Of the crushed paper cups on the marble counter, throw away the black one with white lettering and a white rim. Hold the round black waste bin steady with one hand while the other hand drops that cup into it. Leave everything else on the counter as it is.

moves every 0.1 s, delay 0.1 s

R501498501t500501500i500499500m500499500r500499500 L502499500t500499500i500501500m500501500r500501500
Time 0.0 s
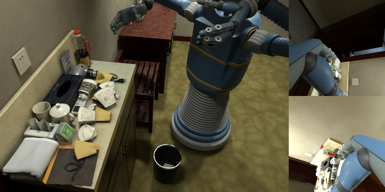C543 R466662602503502400403523497154t526483696i537667699m507668700r478668694e518675774 L558603485400495503505458591154t526517696i537333699m507332700r478331694e712641474

R502501500t500509502i500491501m500491500r500491500 L500500500t500491502i500509501m500509500r500509500
R503504499501499501500t500511502i500488501m500488500r500488500 L498500500499500499500t500489502i500512501m500512500r500512500
R504512497503497503500t500516501i500486501m500488500r500488500 L493502500498501498500t500484501i500514501m500512500r500512500
R505519495505495505500t500512500i500488500m500488500r500488500 L488505500497501496500t500488500i500512500m500512500r500512500
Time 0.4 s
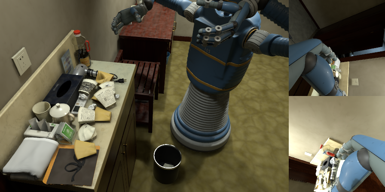C543 R466663602504502400403522497139t527492698i537656700m507658700r478658694e518675774 L557604485400496503505459591139t527508698i537344700m507342700r478342694e712641474

R507530493507493507500t500509500i500489500m500488500r500488500 L482508500496501494500t500491499i500511500m500512500r500512500
R510539491509491508500t500511500i500489500m500488500r500488500 L476511500495502493500t500489500i500511500m500512500r500512500
R512548489511489510500t500511500i500488500m500488500r500488500 L470512500493502492500t500495500i500499500m500504500r500507500
R514554487512488512500t500510500i500489500m500488500r500488500 L466515500493503490500t500493500i500503500m500501500r500506500
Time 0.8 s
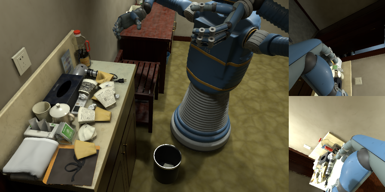C543 R469674599512511401402515490109t527507698i537641700m507643700r478643694e517676774 L550607485400503505504463593110t527493698i537359700m507357700r478356694e708638474

R516558485513488513500t500509500i500489500m500488500r500488500 L464515499492502489500t500498500i500504500m500504500
R517560484514488514500t500509500i500488500m500488500r500488500 L464516499492503489500t500496500i500504500r500503500
R519561484514488514500t500509500i500488500m500488500r500488500 L463517499491503489500i500504500m500505500r500502500
R519561484514489514500t500509500i500488500m500488500r500488500 L464517499491503489500t500494500m500501500
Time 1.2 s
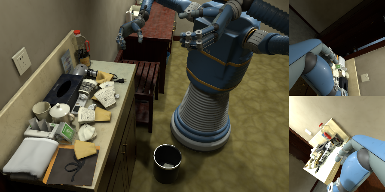C543 R474695594523527407403502477082t527519698i537626700m507628700r478628694e515673772 L538614485402516508503471596102t527489698i537361700m507360700r478361694e699633474

R520560483514489515500t500509500i500487500m500488500r500488500 L463517499491503489500t500487500i500507500m500502500
R521560483514489515500t500510500i500494500m500488500r500489500 L463517499491502489500t500498500i500501500e461486503
R522559483513489515500t500510500i500494500m500495500r500495500 L463517499491502489500t500504500i500499500m500501500e460487503
R523559482513490515500t500511500m500496500r500496500 L463518499491503489500
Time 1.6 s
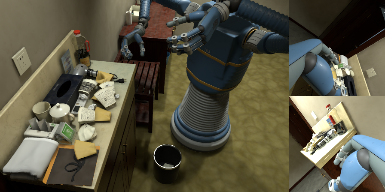C543 R481716589528545416407490463057t527530698i537613700m507613700r478613694e509669765 L525621484405530509503481598092t527481698i537365700m507363700r478362694e689627475

R523559482512490516500t500502499i500495499 L463517499491503489500
R525559482512490516500t500508498i500493499m500495499 L463517500492503489500t500502500
R525559482511491516500t500502500i500499500m500499500 L463517499492503489500
R526559482511491516500t500508499i500498499m500499499 L463517500491503489500
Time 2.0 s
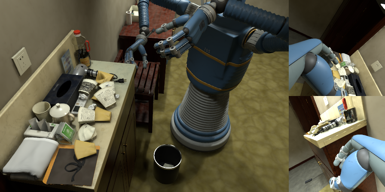C543 R488738584528561426415480451043t527539697i537607699m507609699r478611694e500667754 L512628484411544509505490599098t527487698i537363700m507362700r478362694e676623477

R527559482510491516500t500500501i500504501m500502501e471507450 L463518499491503489500
R528558481510491516500m500501500e472511447 L463518499491503490500
R529559482510492515500i500503501 L463519498491503490500
R529558481509492515500 L463519499491504490500
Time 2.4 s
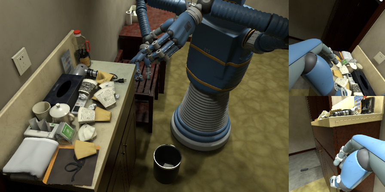C543 R496759578523574437426471440044t527540698i537610700m507610699r478611694e491669739 L499635483418557508509498600099t527488698i537363700m507362700r478362694e663619480

R530558481509492515500 L463518499492504491500
R531558481509492515500 L463519499492504491500
R532558482508492515500 L463519498492503492500e454504512
R532558482508492514500e486526432 L463519498492504492500
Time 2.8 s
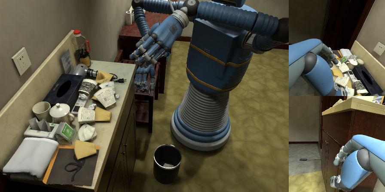C543 R505779573514583447437466430044t527540698i537610700m507610699r478611694e483674719 L487643482426567507514506599099t527488698i537363700m507362700r478362694e650617485

R532558481507492514500e490531433 L463519498493504492500
R533558481507493513500e494533431 L463519498493504493500
R534558481507493513500e499537431 L463519498494504494500
R534557481506493512500e503537433 L463519497494505495500
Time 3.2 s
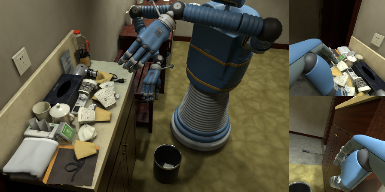C543 R515800567505589454449463422044t527540698i537610700m507610699r478611694e480684697 L474650481434575505521511597099t527488698i537363700m507362700r478362694e636618489

R535557481506493511500e508539434 L463519497495505496500
R534557481506494510500e512540437 L463518496496505497500
R535557481506494510500 L463519496497505498500
R534556481505494509500 L463518496497505499500
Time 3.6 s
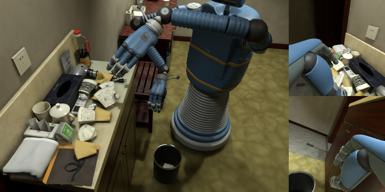C543 R526820561496592461460463416044t527540698i537610700m507610699r478611694e482697675 L462658480440580506528514595099t527488698i537363700m507362700r478362694e624622494

R535556481505494508500 L463518496498504500500
R534556481505495506500e526544453 L463518496499504501500
R534556481505495505500e528544458 L464518496499503502500
R532557482505496503500 L466517496499503503500
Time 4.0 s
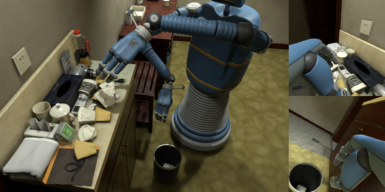C543 R537839554491593466470465412044t527540698i537610700m507610699r478611694e489711657 L449665479443581509534514593099t527488698i537363700m507362700r478362694e612628498

R529557482504496502500 L471515497500502503500
R526558484504497500500 L476512498500501503500
R522558486503497499500e531541479 L483508499
R518555489503498499500e530539485 L489505500
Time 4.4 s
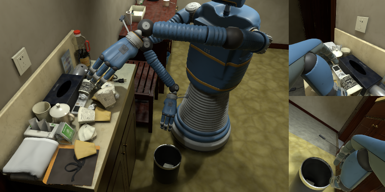C543 R547859548490595470474469409044t527540698i537610700m507610699r478611694e499725645 L439670477442581511537514592099t527488698i537363700m507362700r478362694e603635503

R512549492502498498500e526536491 L494502501
R508541495502499498500e522529495
R503531497 L500499501500500501500
R501521499
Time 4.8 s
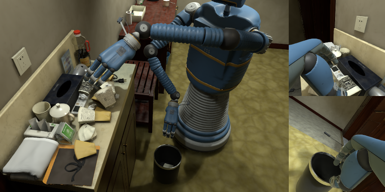C543 R551876546493596473476472407044t527540698i537610700m507610699r478611694e509737640 L436672477441580510536515592099t527488698i537363700m507362700r478362694e600637504

R499511500
hold
hold
R499499501
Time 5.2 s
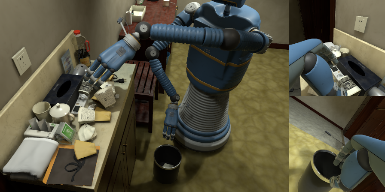C543 R552881545493596473476472407044t527540698i537610700m507610699r478611694e512741640 L436672477441580511537515592099t527488698i537363700m507362700r478362694e600637504

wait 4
L502497502
R500497501 L503496503
hold
hold
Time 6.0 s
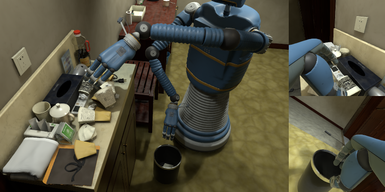C543 R551881545493596473476472407044t527540698i537610700m507610699r478611694e512741640 L436671477441580511537515592099t527488698i537363700m507362700r478362694e600637504

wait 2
R500502499 L499500503499500501500t500499500r500502500
R501506498 L496502505499499503500t500496500i500502500m500501500
R500514496 L491507508498498505500t500499500i500501500m500502500
R500522494 L485511510497498508500t500498500i500501500m500501500
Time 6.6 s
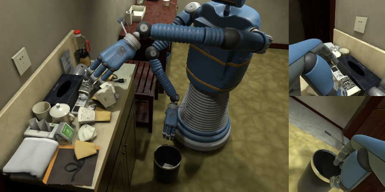C543 R551882545493596473476472407044t527540698i537610700m507610699r478611694e512741640 L436671477440579510536516592098t527487698i537363700m507363700r478363694e600637504

R499529492 L479518512497498510500t500501500m500501500
R500534491 L475522514497498512500
R499537490e531532498 L474526514497498513500
R499538491 L474527513498498513500
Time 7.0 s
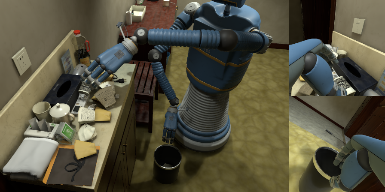C543 R551891543493596474476473407044t527540698i537610700m507610699r478611694e518747639 L429676480432573506532522592096t527486698i537364700m507364700r478363694e597640505

R500535493 L478527510499499510500
R500530495 L482524507500499508500
R500523497 L488519504
R500517498 L493513503
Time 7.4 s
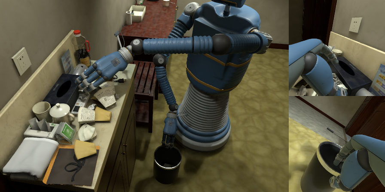C543 R551903540494596474476473407044t527540698i537610700m507610699r478611694e528757638 L420685483424565503528528592096t527486698i537364700m507364700r478363694e592647508

R500510498 L496508502
R500507499 L499505501
L500502501
hold
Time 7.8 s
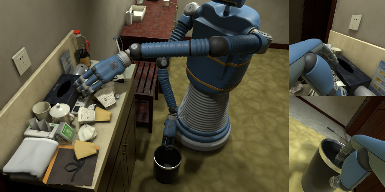C543 R550909539493596473476473407044t527540698i537610700m507610699r478611694e534761638 L417689483422563503527528592096t527486698i537364700m507364700r478363694e590650510

hold
hold
hold
Rt500506500i500494500m500496500r500495500 Lt500492500i500508500m500508500r500508500
Lt500489500i500511500m500512500r500512500
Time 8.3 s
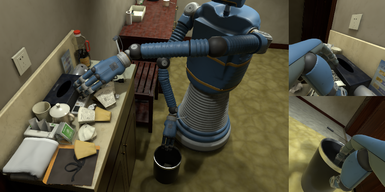C543 R550909539493596473476472407044t527540698i537610700m507610699r478611694e535761638 L417690483422563503527528592096t527486698i537364700m507364700r478364694e589651510

Ri500494500m500496500r500495500 L502499501t500489500i500512500m500512500r500512500
Rt500505500i500494500m500496500r500495500 L502499501501501500500t500490500i500512500m500512500r500512500
Ri500494500m500496500r500495500 L502500500502501500500t500491500i500512500m500512500r500498500
Rt499504500i500494500m500496500r500495500 L502499499t499502500i500501500m500501500r500501500
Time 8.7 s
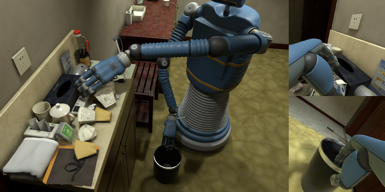C543 R550909539493596473476472407030t527547698i537602700m507604699r478604694e535761638 L417690483422563504527528592067t527473698i537380700m507380700r478378694e589651510

Rt499504500i500494500m500496500r500500499 L502499498502500500500t500499499i500501499m500500499r500501500
Rt500504500i500494500m500496500r500501500 L501499498t500493499i500504499m500503499r500501500
Rt500505500i500493500m500496501 L501499498t500489499i500507499m500505499r500501500
Rt500505500i500493500m500496501 L501499498r500501500
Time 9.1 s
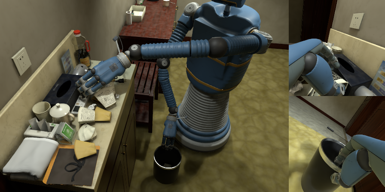C543 R550909539493596473476472407019t526552698i537594700m507599699r478603694e535761638 L417690482422563506527526593061t527470698i537385699m507381700r478377694e590651509

Rt500505500i500493500m500495500 L501499498t500493499i500503500m500505499
Rt500505500i500493500m500494500 L501499498m500506499
Rt500505500i500495499m500494499 L501499499t500494499r500502500
Rt500505500i500498499m500494500 Li500501500m500506499
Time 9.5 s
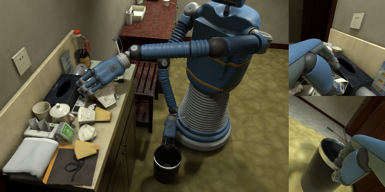C543 R550909539493596473476472407006t527558698i537587701m507593700r478604694e535761638 L417690481422563506528526593056t527467697i537389699m507382700r478378694e589652509

Rt500505500m500494500 L501499500i500501500m500506499
Rt499500500m500495500
R501498501t500501499i500497499m500500499r500499500
Rt500504498i500495498m500500498 Lt499493500i500501500m500506499r500502500
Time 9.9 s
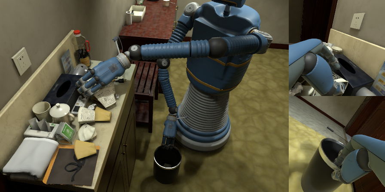C543 R550909539493596473476472407001t526561699i537587700m507588700r478604694e535761638 L417690481422563506528526593054t528466697i537390699m507383700r478379694e589652509

Rt501508498i500493498m500499499r500498499
Rt501509498m500497499r500498499
Lt500493499i500502500m500507498
hold
Ri499493497
Rm500498499 L501497501
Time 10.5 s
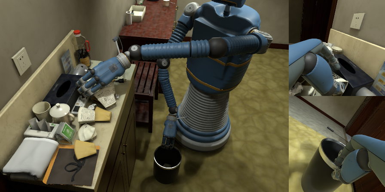C543 R550909539493596473476472407000t527562698i537587700m507588699r478603694e535761638 L417690481422563506528526593052t527465698i537392699m507383700r478380694e590652509

L501494501
L501489501
L502483501t500493499i500501500m500507499r500502499
L504476501
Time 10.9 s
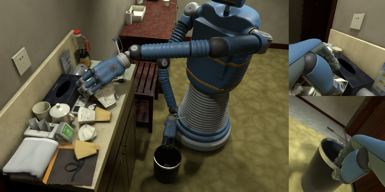C543 R550909539493596473476473407000t527562698i537587700m507588699r478602694e535761638 L417689481423563506528526593047t527463697i537393699m507388699r478380694e590651509

L507470500i500502500m500502500
L511463499t499499500i500501500
L515459498t499500500m500501500r500501500e507489497
L518458498t499501501i500499501r500500501
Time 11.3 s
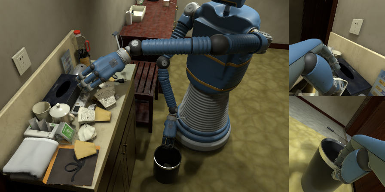C543 R550909539493596473476473407000t527562698i537587700m507588699r478603694e535761638 L418681480422563506527526593040t527459697i537394699m507392699r478380693e591647509

L519461499t499502501
L518466501
L516472501t500502500i500495500m500496501r500507499
L512480502t500501500
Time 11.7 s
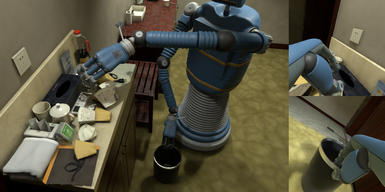C543 R550909539493596473476473407000t527562698i537587700m507588699r478602694e535761638 L424668479422563505527526593042t526461698i537393700m507392699r478380694e596640506

L508487501
hold
hold
hold
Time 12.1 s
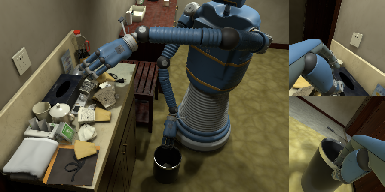C543 R550909539493596473476473407000t527562698i537587700m507588699r478602694e535761638 L427663479422563505527526593048t526462698i537389700m507389700r478387693e599637505

Lt499509500i501502500m500502500r501496500
Li501505499m499505498r501495501
L502498502t499508500i501505499m500505498r501495501
Lt499508500i501505499m501505498r500495501
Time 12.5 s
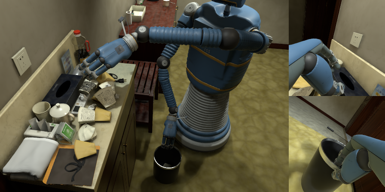C543 R550909539493596473476473407000t527562698i537587700m507588699r478602694e535761638 L427663479422563506527526593052t525469698i538392699m506392699r479383694e599637505

Lt499508500i501505499m501505498
Lt499508500i501505499m501505498r500497500
Lt499508500i501505499m500505498r500497500
Lt499507500i501505499m500505498r500497500
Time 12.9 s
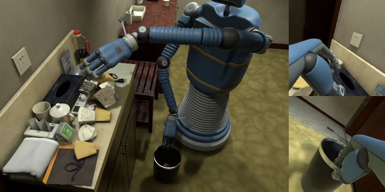C543 R550909539493596473476473407000t527562698i537587700m507588699r478602694e535761638 L427663479422563506527526593054t524478698i539398698m508398696r479379694e600637505

Lt499506500i501505499m500505498r500497500
Lt499505500i501505499m500505498r500497500
Li500505499m500505498r500497500
Lt500503500i500505498m500504498r500497500
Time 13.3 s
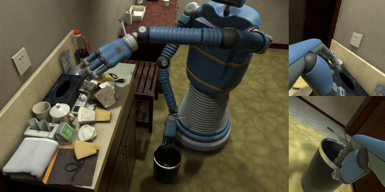C543 R550909539493596473476473407000t527562698i537587700m507588699r478602694e535761638 L427663479422563506527526593056t523485698i540404697m508404694r479375694e600637505

Li499505498m500504498r500497500
Lt500502500i499505498m500504498r500497500
L501500502t500502500i499505498m500504498r499497500
L500502503499500499500i500505498m501504498r499497499
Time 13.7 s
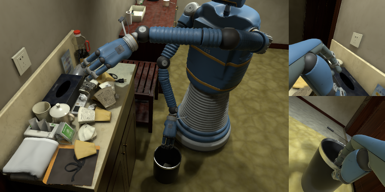C543 R550909539493596473476473407000t527562698i537587700m507588699r478602694e535761638 L427663479422563506527526593052t523488698i539410695m508409691r479372694e600637505

L498506504499500497500i500505498m501504498r500497499
L495510505499499494500t500501500i499505498m500504498r500497500
L493515506499499492500t500501500i499504498m500504497r500498500
L491520506498498490500i499504498m500504497
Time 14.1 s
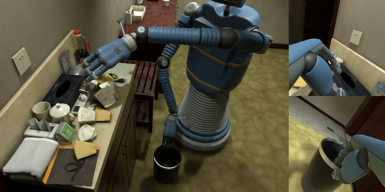C543 R550909539493596474476473407000t527562698i537587700m507588699r478602694e535761638 L426666480425566505528525593048t522489698i538416692m508414689r478368694e598637506

L490523507497498489500t500501500i500504498m500504497
L490523507497498489500i500504498m500504497
L490522508497498489500i500504498m500504497
L492520508497498490500t500501500i499504498m500504497
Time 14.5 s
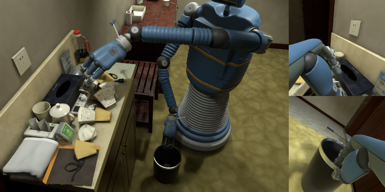C543 R550909539493596473476473407000t527562698i537587700m507588699r478602694e535761638 L422674481434575503530523593043t522489698i538421689m508419685r478367694e590641514

L494516506497498492500i499504497m500504497
L497512505498498495500i499504497m500504497
L500507503i500504497m500504497
L502502502499499499500i500504497m500504497
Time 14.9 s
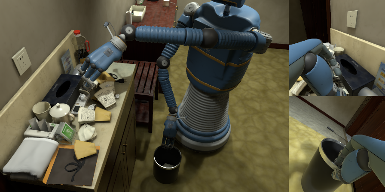C543 R550909539493596473476473407000t527562698i537587700m507588699r478602694e535761638 L420680483442581500531522593039t522490698i537426686m508424681r478367694e581647525

Li500504497m500504497
L504499501i499504497m500504497
Li499504497m501504497
Li500504497m501503497
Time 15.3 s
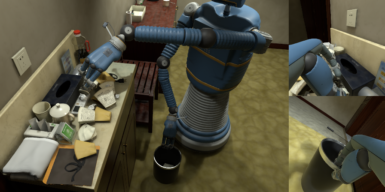C543 R550909539493596473476473407000t527562698i537587700m507588699r478602694e535761638 L420681483442582500531522593034t522490698i537431682m508429677r478367694e579648528

Li500504497m501503497
Li500504497m501503497
L504499502i499504497m501503497
L504500502i500504497m501503497
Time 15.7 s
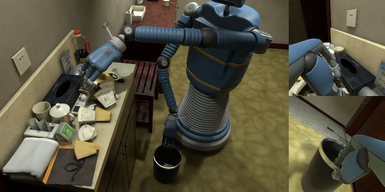C543 R550909539493596473476473407000t527562698i537587700m507588699r478602694e535761638 L420681483442582499531522593030t522490698i536436678m510433673r478367694e580648528

L503502502500499501500i500504497m501503497
L503503502i500504497m501503497
L503504502i500504497m501503497
L503504502500499500500i500504497m501503497
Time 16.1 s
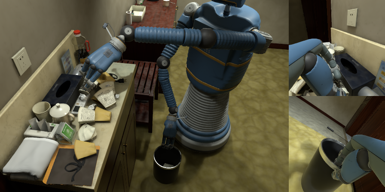C543 R550909539493596473476473407000t527562698i537587700m507588699r478602694e535761638 L419682483442581499530522593025t522490698i536441675m511437670r478367694e579649528

L503504502m501503496
L502504502i500502498m501503496
L502504503m501503497
L503503503500499500500m500503497
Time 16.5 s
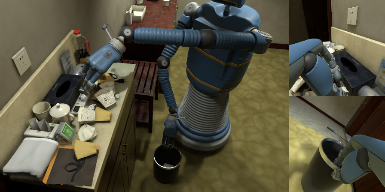C543 R550909539493596473476473407000t527562698i537587700m507588699r478602694e535761638 L419684483442581499529522593022t522490698i536445672m512440665r478367694e579650528

L503503503i500500499m500503497
L503503502501499501500m500503497
L503504502i500500499m500503497
L503505502501499501500i500501498m500503496
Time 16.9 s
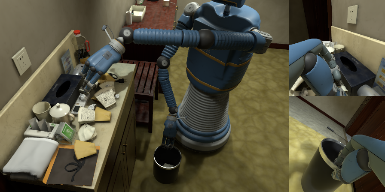C543 R550909539493596473476473407000t527562698i537587700m507588699r478602693e535761638 L418685483442581499528522594020t522490698i536445671m512444662r478367694e578651530

L503505502m500503496
L503504502500499500500m500503496
L504503502i500501498m500503496
L504502502m500503496
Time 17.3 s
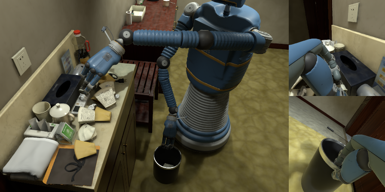C543 R550909539493596473476473407000t527562698i537587700m507588699r478602693e535761638 L418687483442581499527521594017t522490698i536446669m512448657r478367694e577652530

Lm500502496
Li500501498
Lm499501498
Lm499501498
Li500500499
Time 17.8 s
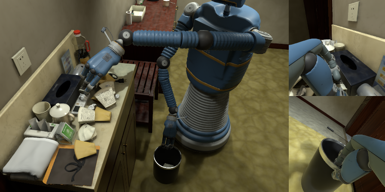C543 R550909539493596473476473407000t527562698i537587700m507588699r478602693e535761638 L418688483442581499527521594015t522490698i536447666m511451652r478367694e577653530

Lm499500498
Li500500499
Li500501498
Lm499500498
L506499502
Li500500498
Lm500500499
Lm500500498
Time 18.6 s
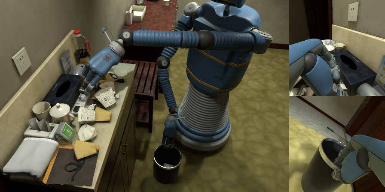C543 R550909539493596473476473407000t527562698i537587700m507588699r478602693e535761638 L418688483442581498527521594015t522490698i536448662m510451648r478367694e577652530

L505498501i499501498
hold
Lm500500498
L505499502i499500498
hold
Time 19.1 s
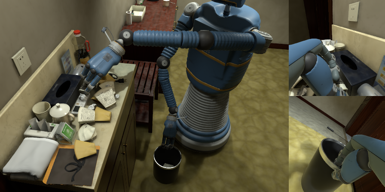C543 R550909539493596473476473407000t527562698i537587700m507588699r478602693e535761638 L418688483442581498527521594014t522490698i535449660m510451645r478367694e578652529

L504500502m500500499
Lt500499500i500501498
Rt500509497i500493498m500499500 L503501502m500500498
L503501502
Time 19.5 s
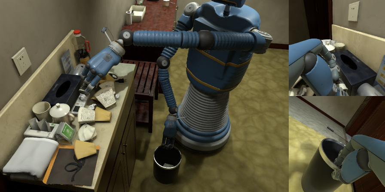C543 R550909539493596473476473407000t527562698i537587700m507588699r478602693e535761638 L418688483442581499527521594014t522490698i535449657m510451644r478367694e578652529

L503502502i500500499
Li500500499m500499499
L504502503501500500500
L504501502i500500499m500500499
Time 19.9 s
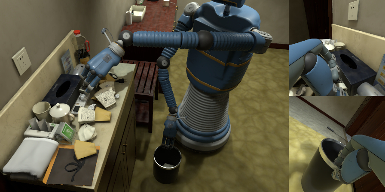C543 R550909539493596473476473407000t526562698i537587700m507588700r478602693e535761638 L418690483442581499527521594014t522490698i535450656m510450642r478367694e577653530

L504502503m500500498
L504502502i500500498
L504502503
L504502503m500500499
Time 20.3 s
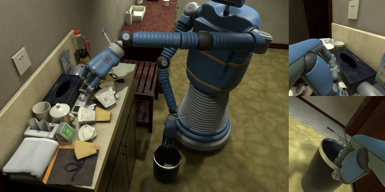C543 R550909539493596473476472407000t526562698i537587700m507588700r478602693e535761638 L417691484442581499527520594014t522490698i535450654m510450640r478367694e576654531

L504502503i500500498m500500498
L504502503
L505502502
L505502502i500500499m500499499
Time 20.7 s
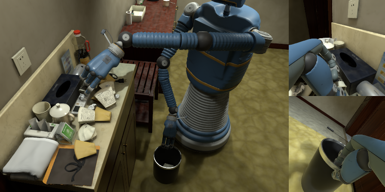C543 R550909539493596473476473407000t526562698i537587700m507588700r478602693e535761638 L417692484442581499527520594014t522490698i535450652m510450638r478367694e576655531

L505502502i500500499
Li500500499m500499499
L504501503i500500498m500500498
hold
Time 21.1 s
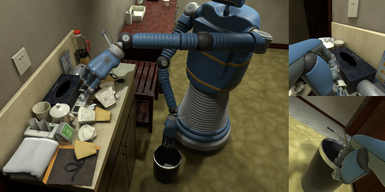C543 R550909539493596473476473407000t526562698i537587700m507588700r478602693e535761638 L417693484442581499527520594014t522490698i535450651m510449637r478367694e576655530

Lm500500498
Li500500498
hold
Lm500499498
Li500500498
hold
Lt501491500m500499498
Li500500498
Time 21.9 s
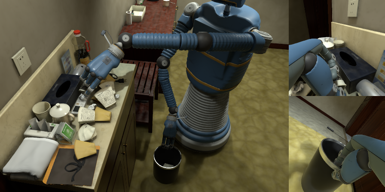C543 R550909539493596473476472407000t526562698i537587700m507588700r478602693e535761638 L417693484442581499527520594014t522490698i535450646m510448633r478367694e576655531

Lt501491500
Lt501493500m500500498
Rt501508497r499500500 Lt501494500i500500498
Lt501495500m500500498
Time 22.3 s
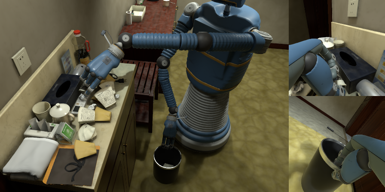C543 R550909539493596473476472407000t526562698i537587700m507588700r478602693e535761638 L417693484442581499527520594005t524479698i535450644m510447631r478367694e576655531

Lt500496501m500499499
Lt500496501i500500499m500499499
Lt500496501i500500499m500499499
Lt501494500i500500498
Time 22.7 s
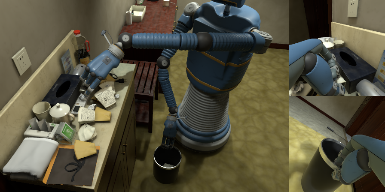C543 R550909539493596473475472407000t526562698i537586700m507588700r477603694e535761638 L417693484442581499527520594000t524474699i535450642m510447629r478367694e576655531

Lt501494500m500499498
Lt501494500
Lt501495500i500500498
Lt501496500m500499498
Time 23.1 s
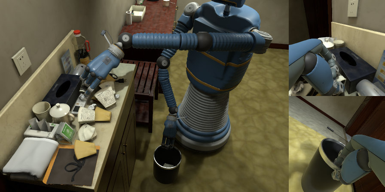C543 R550909539493596473475472407000t526562698i537586700m507588700r477603694e535761638 L417693484442581499527520594000t525467699i535450640m510446627r478367694e576655531

Lt501496501m500500499
Lt501496500i500500498
Lt501496500r500501500
Lt501495500
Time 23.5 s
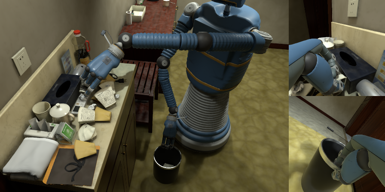C543 R550909539493596473475472407000t526562698i537586700m507588700r477603694e535761638 L417693484442581499527520594000t526464700i535450639m510445626r478367694e576655531

Li500500498r501502500
Lt501496500
Lt501495500
Lt501494500i500501498
Li500501497
Lt500494499r499502500
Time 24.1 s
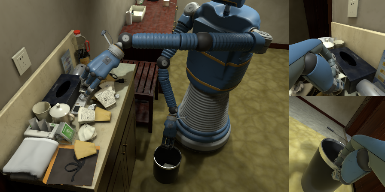C543 R550909539493596473475472407000t526562698i537586700m507588700r477603694e535761638 L417693484442581499527520594000t527461700i535448638m510445626r478367694e576655531

hold
Lt500503500i500502497r499505500
Lt500505500
Lt500506500
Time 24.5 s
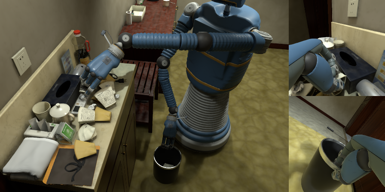C543 R550909539493596473475472407000t526562698i537586700m507588700r477603694e535761638 L417693484442581499527520594000t527462700i535449637m510445626r477369694e576655531

Lt500506500i500500498
Lt500502500r499503500
Li500500499
Lt500498500i500500499r499503500
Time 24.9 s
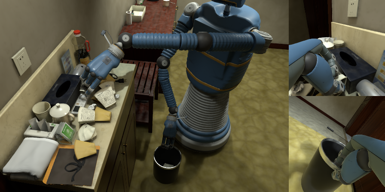C543 R550909539493596473475472407000t526562698i537586700m507588700r477603694e535761638 L417693484442581499527520594000t527467700i535449634m510445626r477372694e576655531

Lt500497500
Lt500496500i500500499r500503499
Lt500496500i500500499r500503499
Lr500504500
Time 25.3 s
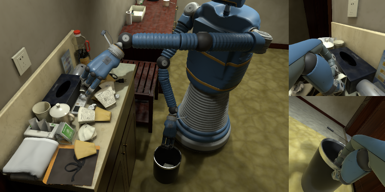C543 R550909539493596473475472407000t526562698i537586700m507588700r477603694e535761638 L417693484442581499527520594000t528465700i535449633m510445626r476373693e576655531

Lt500498500i500500499
Lr500503500
Lt499499500i500500499
hold
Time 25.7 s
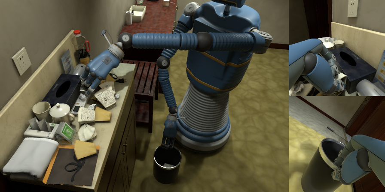C543 R550909539493596473475472407000t526562698i537586700m507588700r477603694e535761638 L417693484442581499527520594000t528464700i535449632m510445626r475374694e576655531

hold
L505498501
L505496500500500501500
L505494499499500502500
L505491498499500503500
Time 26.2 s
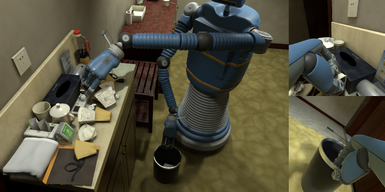C543 R550909539493596473475472407000t526562698i537586700m507588700r477603694e535761638 L417693484442581499527520594000t528464700i535449631m510445626r475375694e576655531

L506487499499500504500i500499499
L506482499499500505500r500503500
L507476500499500505500
L508470500499500506500i500500499r500503499
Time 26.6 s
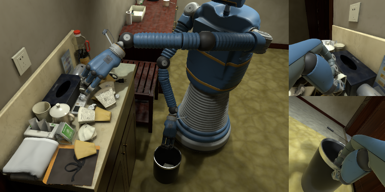C543 R550909539493596473475472407000t526562698i537586700m507588700r477603694e535761638 L417689483438578498525523594000t528464700i535448630m510445626r475375694e579652527

L511466500499500506500
L515462500499500506500i500500499
L520460499500500506500
L523460500500500505500
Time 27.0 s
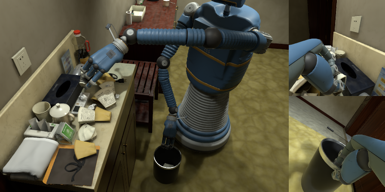C543 R550909539493596473476472407000t526562698i537586700m507588700r477603694e535761638 L420678482432574496523526594000t528464700i535448630m510445626r475376693e584645521

L524463500500500504500
L520471500
L514480500500500501500
L508489501
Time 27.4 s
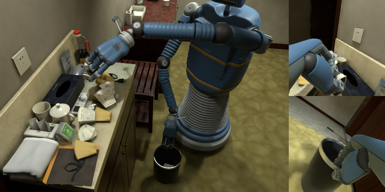C543 R550909539493596473476472407000t526562698i537586700m507588700r477603694e535761638 L427666482429570495521528594000t528464700i535448629m510445626r475376693e593635515

hold
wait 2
Rt500508498i499492497m500498499r501499500
hold
L500498502
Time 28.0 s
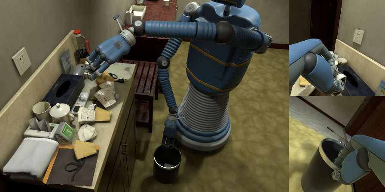C543 R550909539493596473476472407000t526562698i537586700m507588699r478602694e535761638 L428665482429570495521528594000t528464700i535448629m510445626r475376693e594633513

hold
hold
hold
hold
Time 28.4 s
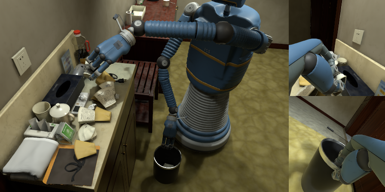C543 R550909539493596473475473407000t526562698i536586700m507587699r478602694e535761638 L427665482429570495521528594000t528464700i535448629m510445626r475376693e594634514

L505497501
L510495501500499499500
L520492500501497497500
L529490501501496495500e508493494
L540489500502494493500
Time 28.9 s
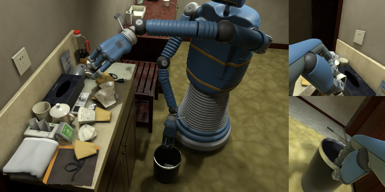C543 R550909539493596473475473407000t526562698i536586700m507587699r478602694e535761638 L431664482430571494520527594000t528464700i535448629m510445626r475376693e596632513

L549490501502492491500
L558492501503491490500
L564496503503490489500
L566503504504489490500
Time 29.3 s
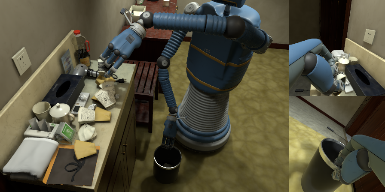C543 R550909539493596473475472407000t526562698i536586700m507587699r478602694e535761638 L447661482436576490513524596000t528464700i535448629m510445626r475376693e604624509

L566510506505488490500
L564520508505488491500
L561527509505488491500
L558535510504489492500
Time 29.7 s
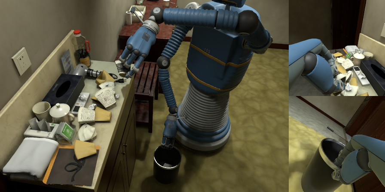C543 R550909539493596473475473407000t526562698i536586700m507587699r478602694e535761638 L469665483443581485502519598000t528464700i535448629m510445626r475376693e615616505

L554541510505489493500e510504488
L550547511505489494500e506509488
L546551511505489495500
L543554512504490496500
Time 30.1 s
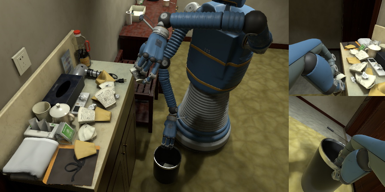C543 R550909539493596473476473407000t526562698i536586700m507587699r478602694e535762638 L487679486449584483490514598000t528464700i535448629m510445626r475376693e622615500

L540557512504490496500
L537559512504491497500
L535562511504491497500
L532563511504491497500e486524491
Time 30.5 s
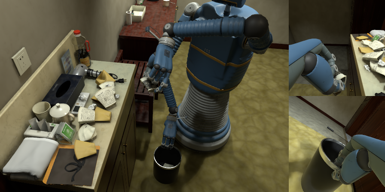C543 R550909539493596473475473407000t526562698i536586700m507587699r478602694e535762638 L500698490452586480480511597000t528464700i535448629m510445626r475376693e623618497

L530564510504491497500e484527491
L528565510504491497500e481530492
L526565510503492498500e481531493
L525566510503493498500
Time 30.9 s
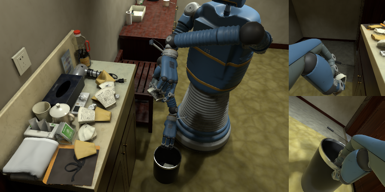C543 R550909539493596473475473407000t526562698i536586700m507587699r478602694e535761638 L510720492455587479470507595000t528464700i535448629m510445626r475376693e620625494

L524566510503493499500
L523566509503493499500
L522566509503493499500
L520566508503493499500e479541496
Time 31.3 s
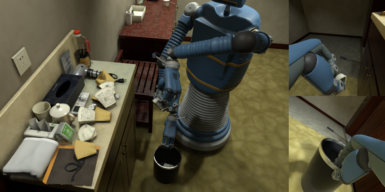C543 R550909539493596473475473407000t526562698i536586700m507587699r478602694e535762638 L518742495457588478462505593000t528464700i535448629m510445626r475376693e615634492

L519566508503494498500e480544496
L519567508503494498500
L518567507503494499500
L517567507502495500500
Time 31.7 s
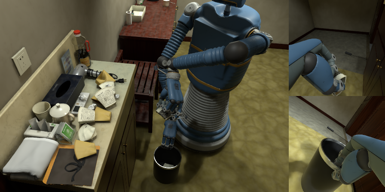C543 R550909539493596473476473407000t526562698i536586700m507587699r478602694e535761638 L524765497460589478456503590000t528464700i535448629m510445626r475376693e608648491

L515567507502495500500
L515567507502495499500
L514567506502495499500e486553503
L513567506502495499500
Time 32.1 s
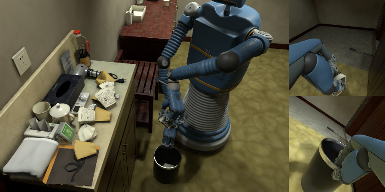C543 R550909539493596474475473407000t526562698i536586700m507587699r478602694e535761638 L529788499462589477450501587000t528464700i535448629m510445626r475376693e602662492

L512567506502496500500
L512567505502496500500
Rt502508498i500493498 L511567505502497500500
L511568504502497499500
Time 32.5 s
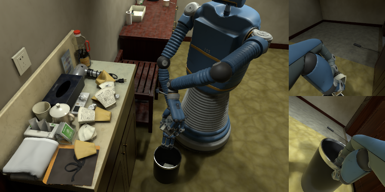C543 R550909539493596474476473407000t526562698i536586700m507587699r478602694e535761638 L533812500463590477445500584000t528464700i535448629m510445626r475376693e598679494

L509568504502497500500
L508568504502497500500
L507568504502497500500e499557516
L507567503
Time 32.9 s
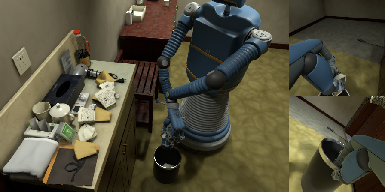C543 R550909539493596473475473407000t526561698i537586700m507587699r478602694e535761638 L536835502465591477442498581000t528464700i535448629m510445626r475376693e595696498

L506568503501498500500
L505568502501498500500
L503567503
L503563502501499500500
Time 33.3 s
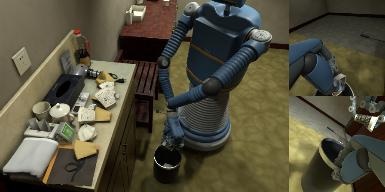C543 R550909539493596473476473407000t526562698i537586700m507587699r478602694e535761638 L538859502467591477439498579000t528464700i535448629m510445626r475376693e595715505

L502558502
L502549501
L501539502501500501500
L500527501
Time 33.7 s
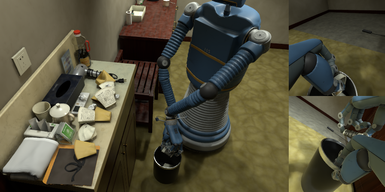C543 R550909539493596473476473407000t527562698i537586700m507587699r478602694e535761638 L539879503467592477438498579000t528464700i535448629m510445626r475376693e596732516

L500516501
L500508500
hold
L500499500
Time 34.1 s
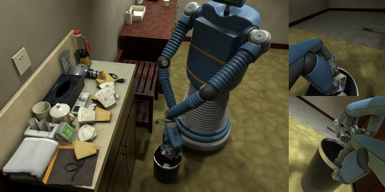C543 R550909539493596473476473407000t527562698i537586700m507587699r478602694e535761638 L539885503467592477438497579000t528464700i535448629m510445626r475376693e597738520

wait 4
L499498500
hold
hold
L500498500
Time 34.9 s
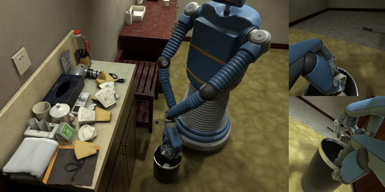C543 R550909539493596473476473407000t527562698i537586700m507587699r478602694e535761638 L538886503467592478439497579000t528464700i535448629m510445626r475376693e597738520

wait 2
Lt499509500i500500499r501495501
hold
Lt499509500r501495501
Lt499509500i500500499r501495500
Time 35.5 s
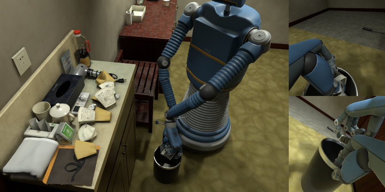C543 R550909539493596473476473407000t527562698i537586700m507587699r478602694e535761638 L538885502467592478439497579000t527470700i535448629m510445626r476373694e597738520

Lt498508500r502495500
Lt498508500r502495500
Lt498508500i500499499r501495500
Lt499509499r500495500
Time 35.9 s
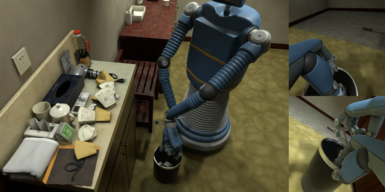C543 R550909539493596473476473407000t527562698i537586700m507587699r478602694e535761638 L538885502467592478439497579007t525480700i535448628m510445626r478367694e597738520

Lt499509499r500495500
Lt499508499i500500499r500495500
Lt499506499r500495500
Lr500495500
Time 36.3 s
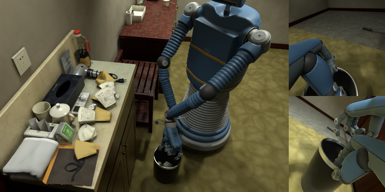C543 R550909539493596473476473407000t527562698i537586700m507587699r478602694e535761638 L538885502467592478439497579018t523490699i535447627m510445626r478361694e597738520

Lr500495500
Lr500495500
Rt501504499i500496499m500499500 L501497501t504480500i502476551m498460562r500520500
Rt500499500i500499500m500499500 L501494501t503489500i502431572m497433572r500514500
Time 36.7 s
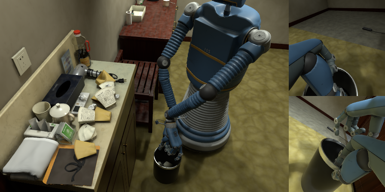C543 R550909539493596473476473407000t527562698i537586700m507587699r478602694e535761638 L538885502467592478439497579021t523494698i535448626m510445626r478355694e597738520

Rt500498500i500502500m500502500r500502500 L501488501t503500499i501424561m498422558r500502499
Rt500497500i500504500m500503500r500503500 L501480501t501512499i500443522r500487499
Rt500497500i500506501m500505500r500505500 L501471501i500472503m500476504r500489500
Rt500493500i500511500m500508500r500508500 L502462501i500484501m500488501
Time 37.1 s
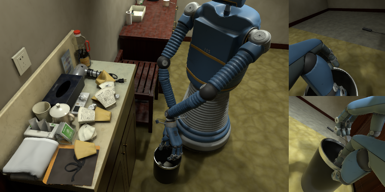C543 R550909539493596473476473407003t526559698i537588700m507589700r478604694e535761638 L539883503466591478439497579090t526488698i537374699m507370699r478362693e597736519

Rt500485500i500520501m500514500r500514500 L502455502
Rt500478500i500516500m500518500r500515500 L502449502e497465476
Rt500481500i500518499m500514500r500515500 L502446502499501499500e499463476
Rm500513500r500510500 L503444502
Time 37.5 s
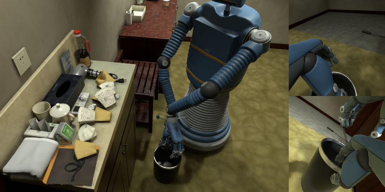C543 R550909539493596473476472407034t526545698i537607701m507604700r478618694e535762638 L539870503466591478439496579109t526493698i537358700m507358700r478357694e595725511

R500497501r500504500 L504444502499501500500
R500495501r500498500 L505444503499501500500
R501490502r500495500 L506444503499502500500
R501485504r500494500 L507444504
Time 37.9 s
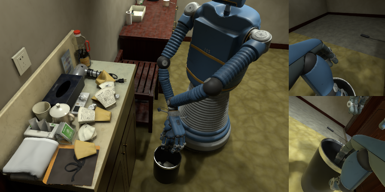C543 R550909539493596473476472407057t526534698i537617700m507616700r478626694e535761638 L540851504465591477440497580109t526493698i537358700m507358700r478357694e596711503

R502478506r500493500 L507445504499502500500
R502472508e474482505 L506448504
R502464511 L505454504499502499500
R504457514 L504462502499501499500
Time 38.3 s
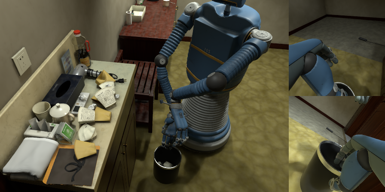C543 R551903540492596473475472407058t526533698i537617700m507616700r478618694e529757638 L543833505464591478442497582109t526493698i537358700m507358700r478357694e597697497

R504453517 L503471503499501499500
R505452517 L502479502
R505456517e470471507 L501487502
R504462515 L501493501
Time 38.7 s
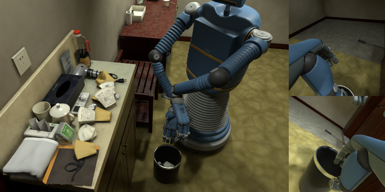C543 R552889545492596473475472407057t526533698i537617700m507616700r478617694e517747640 L544823506465591478444498583109t526493698i537358700m507358700r478357694e598689495

R504470512
R502479509
R502487506
hold
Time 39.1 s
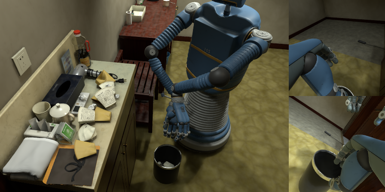C543 R553878550493596473475472407057t526533698i537617700m507616700r478617694e509740642 L544821506465591477443499582109t526493698i537358700m507358700r478357694e598688494

hold
hold
R500498500
hold
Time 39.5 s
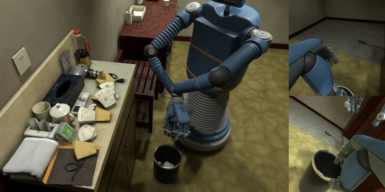C543 R553876551493596473476472407057t526533698i537617700m507616700r478617694e508739643 L544821506465591477443499582109t526493698i537358700m507358700r478357694e598688494

hold
hold
hold
hold
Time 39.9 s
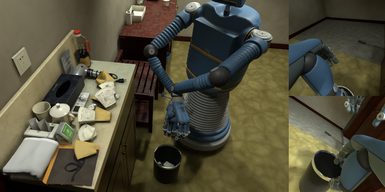C543 R553876550493596473476472407057t526533698i537617700m507616700r478617694e508738643 L544821506465591477443499582109t526493698i537358700m507358700r478357694e598688494

hold
hold
hold
hold
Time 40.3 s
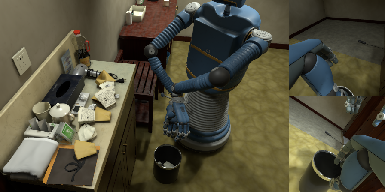C543 R553876550493596473476472407057t526533698i537617700m507616700r478617694e508738643 L544821506465591477443499582109t526493698i537358700m507358700r478357694e598688494

done
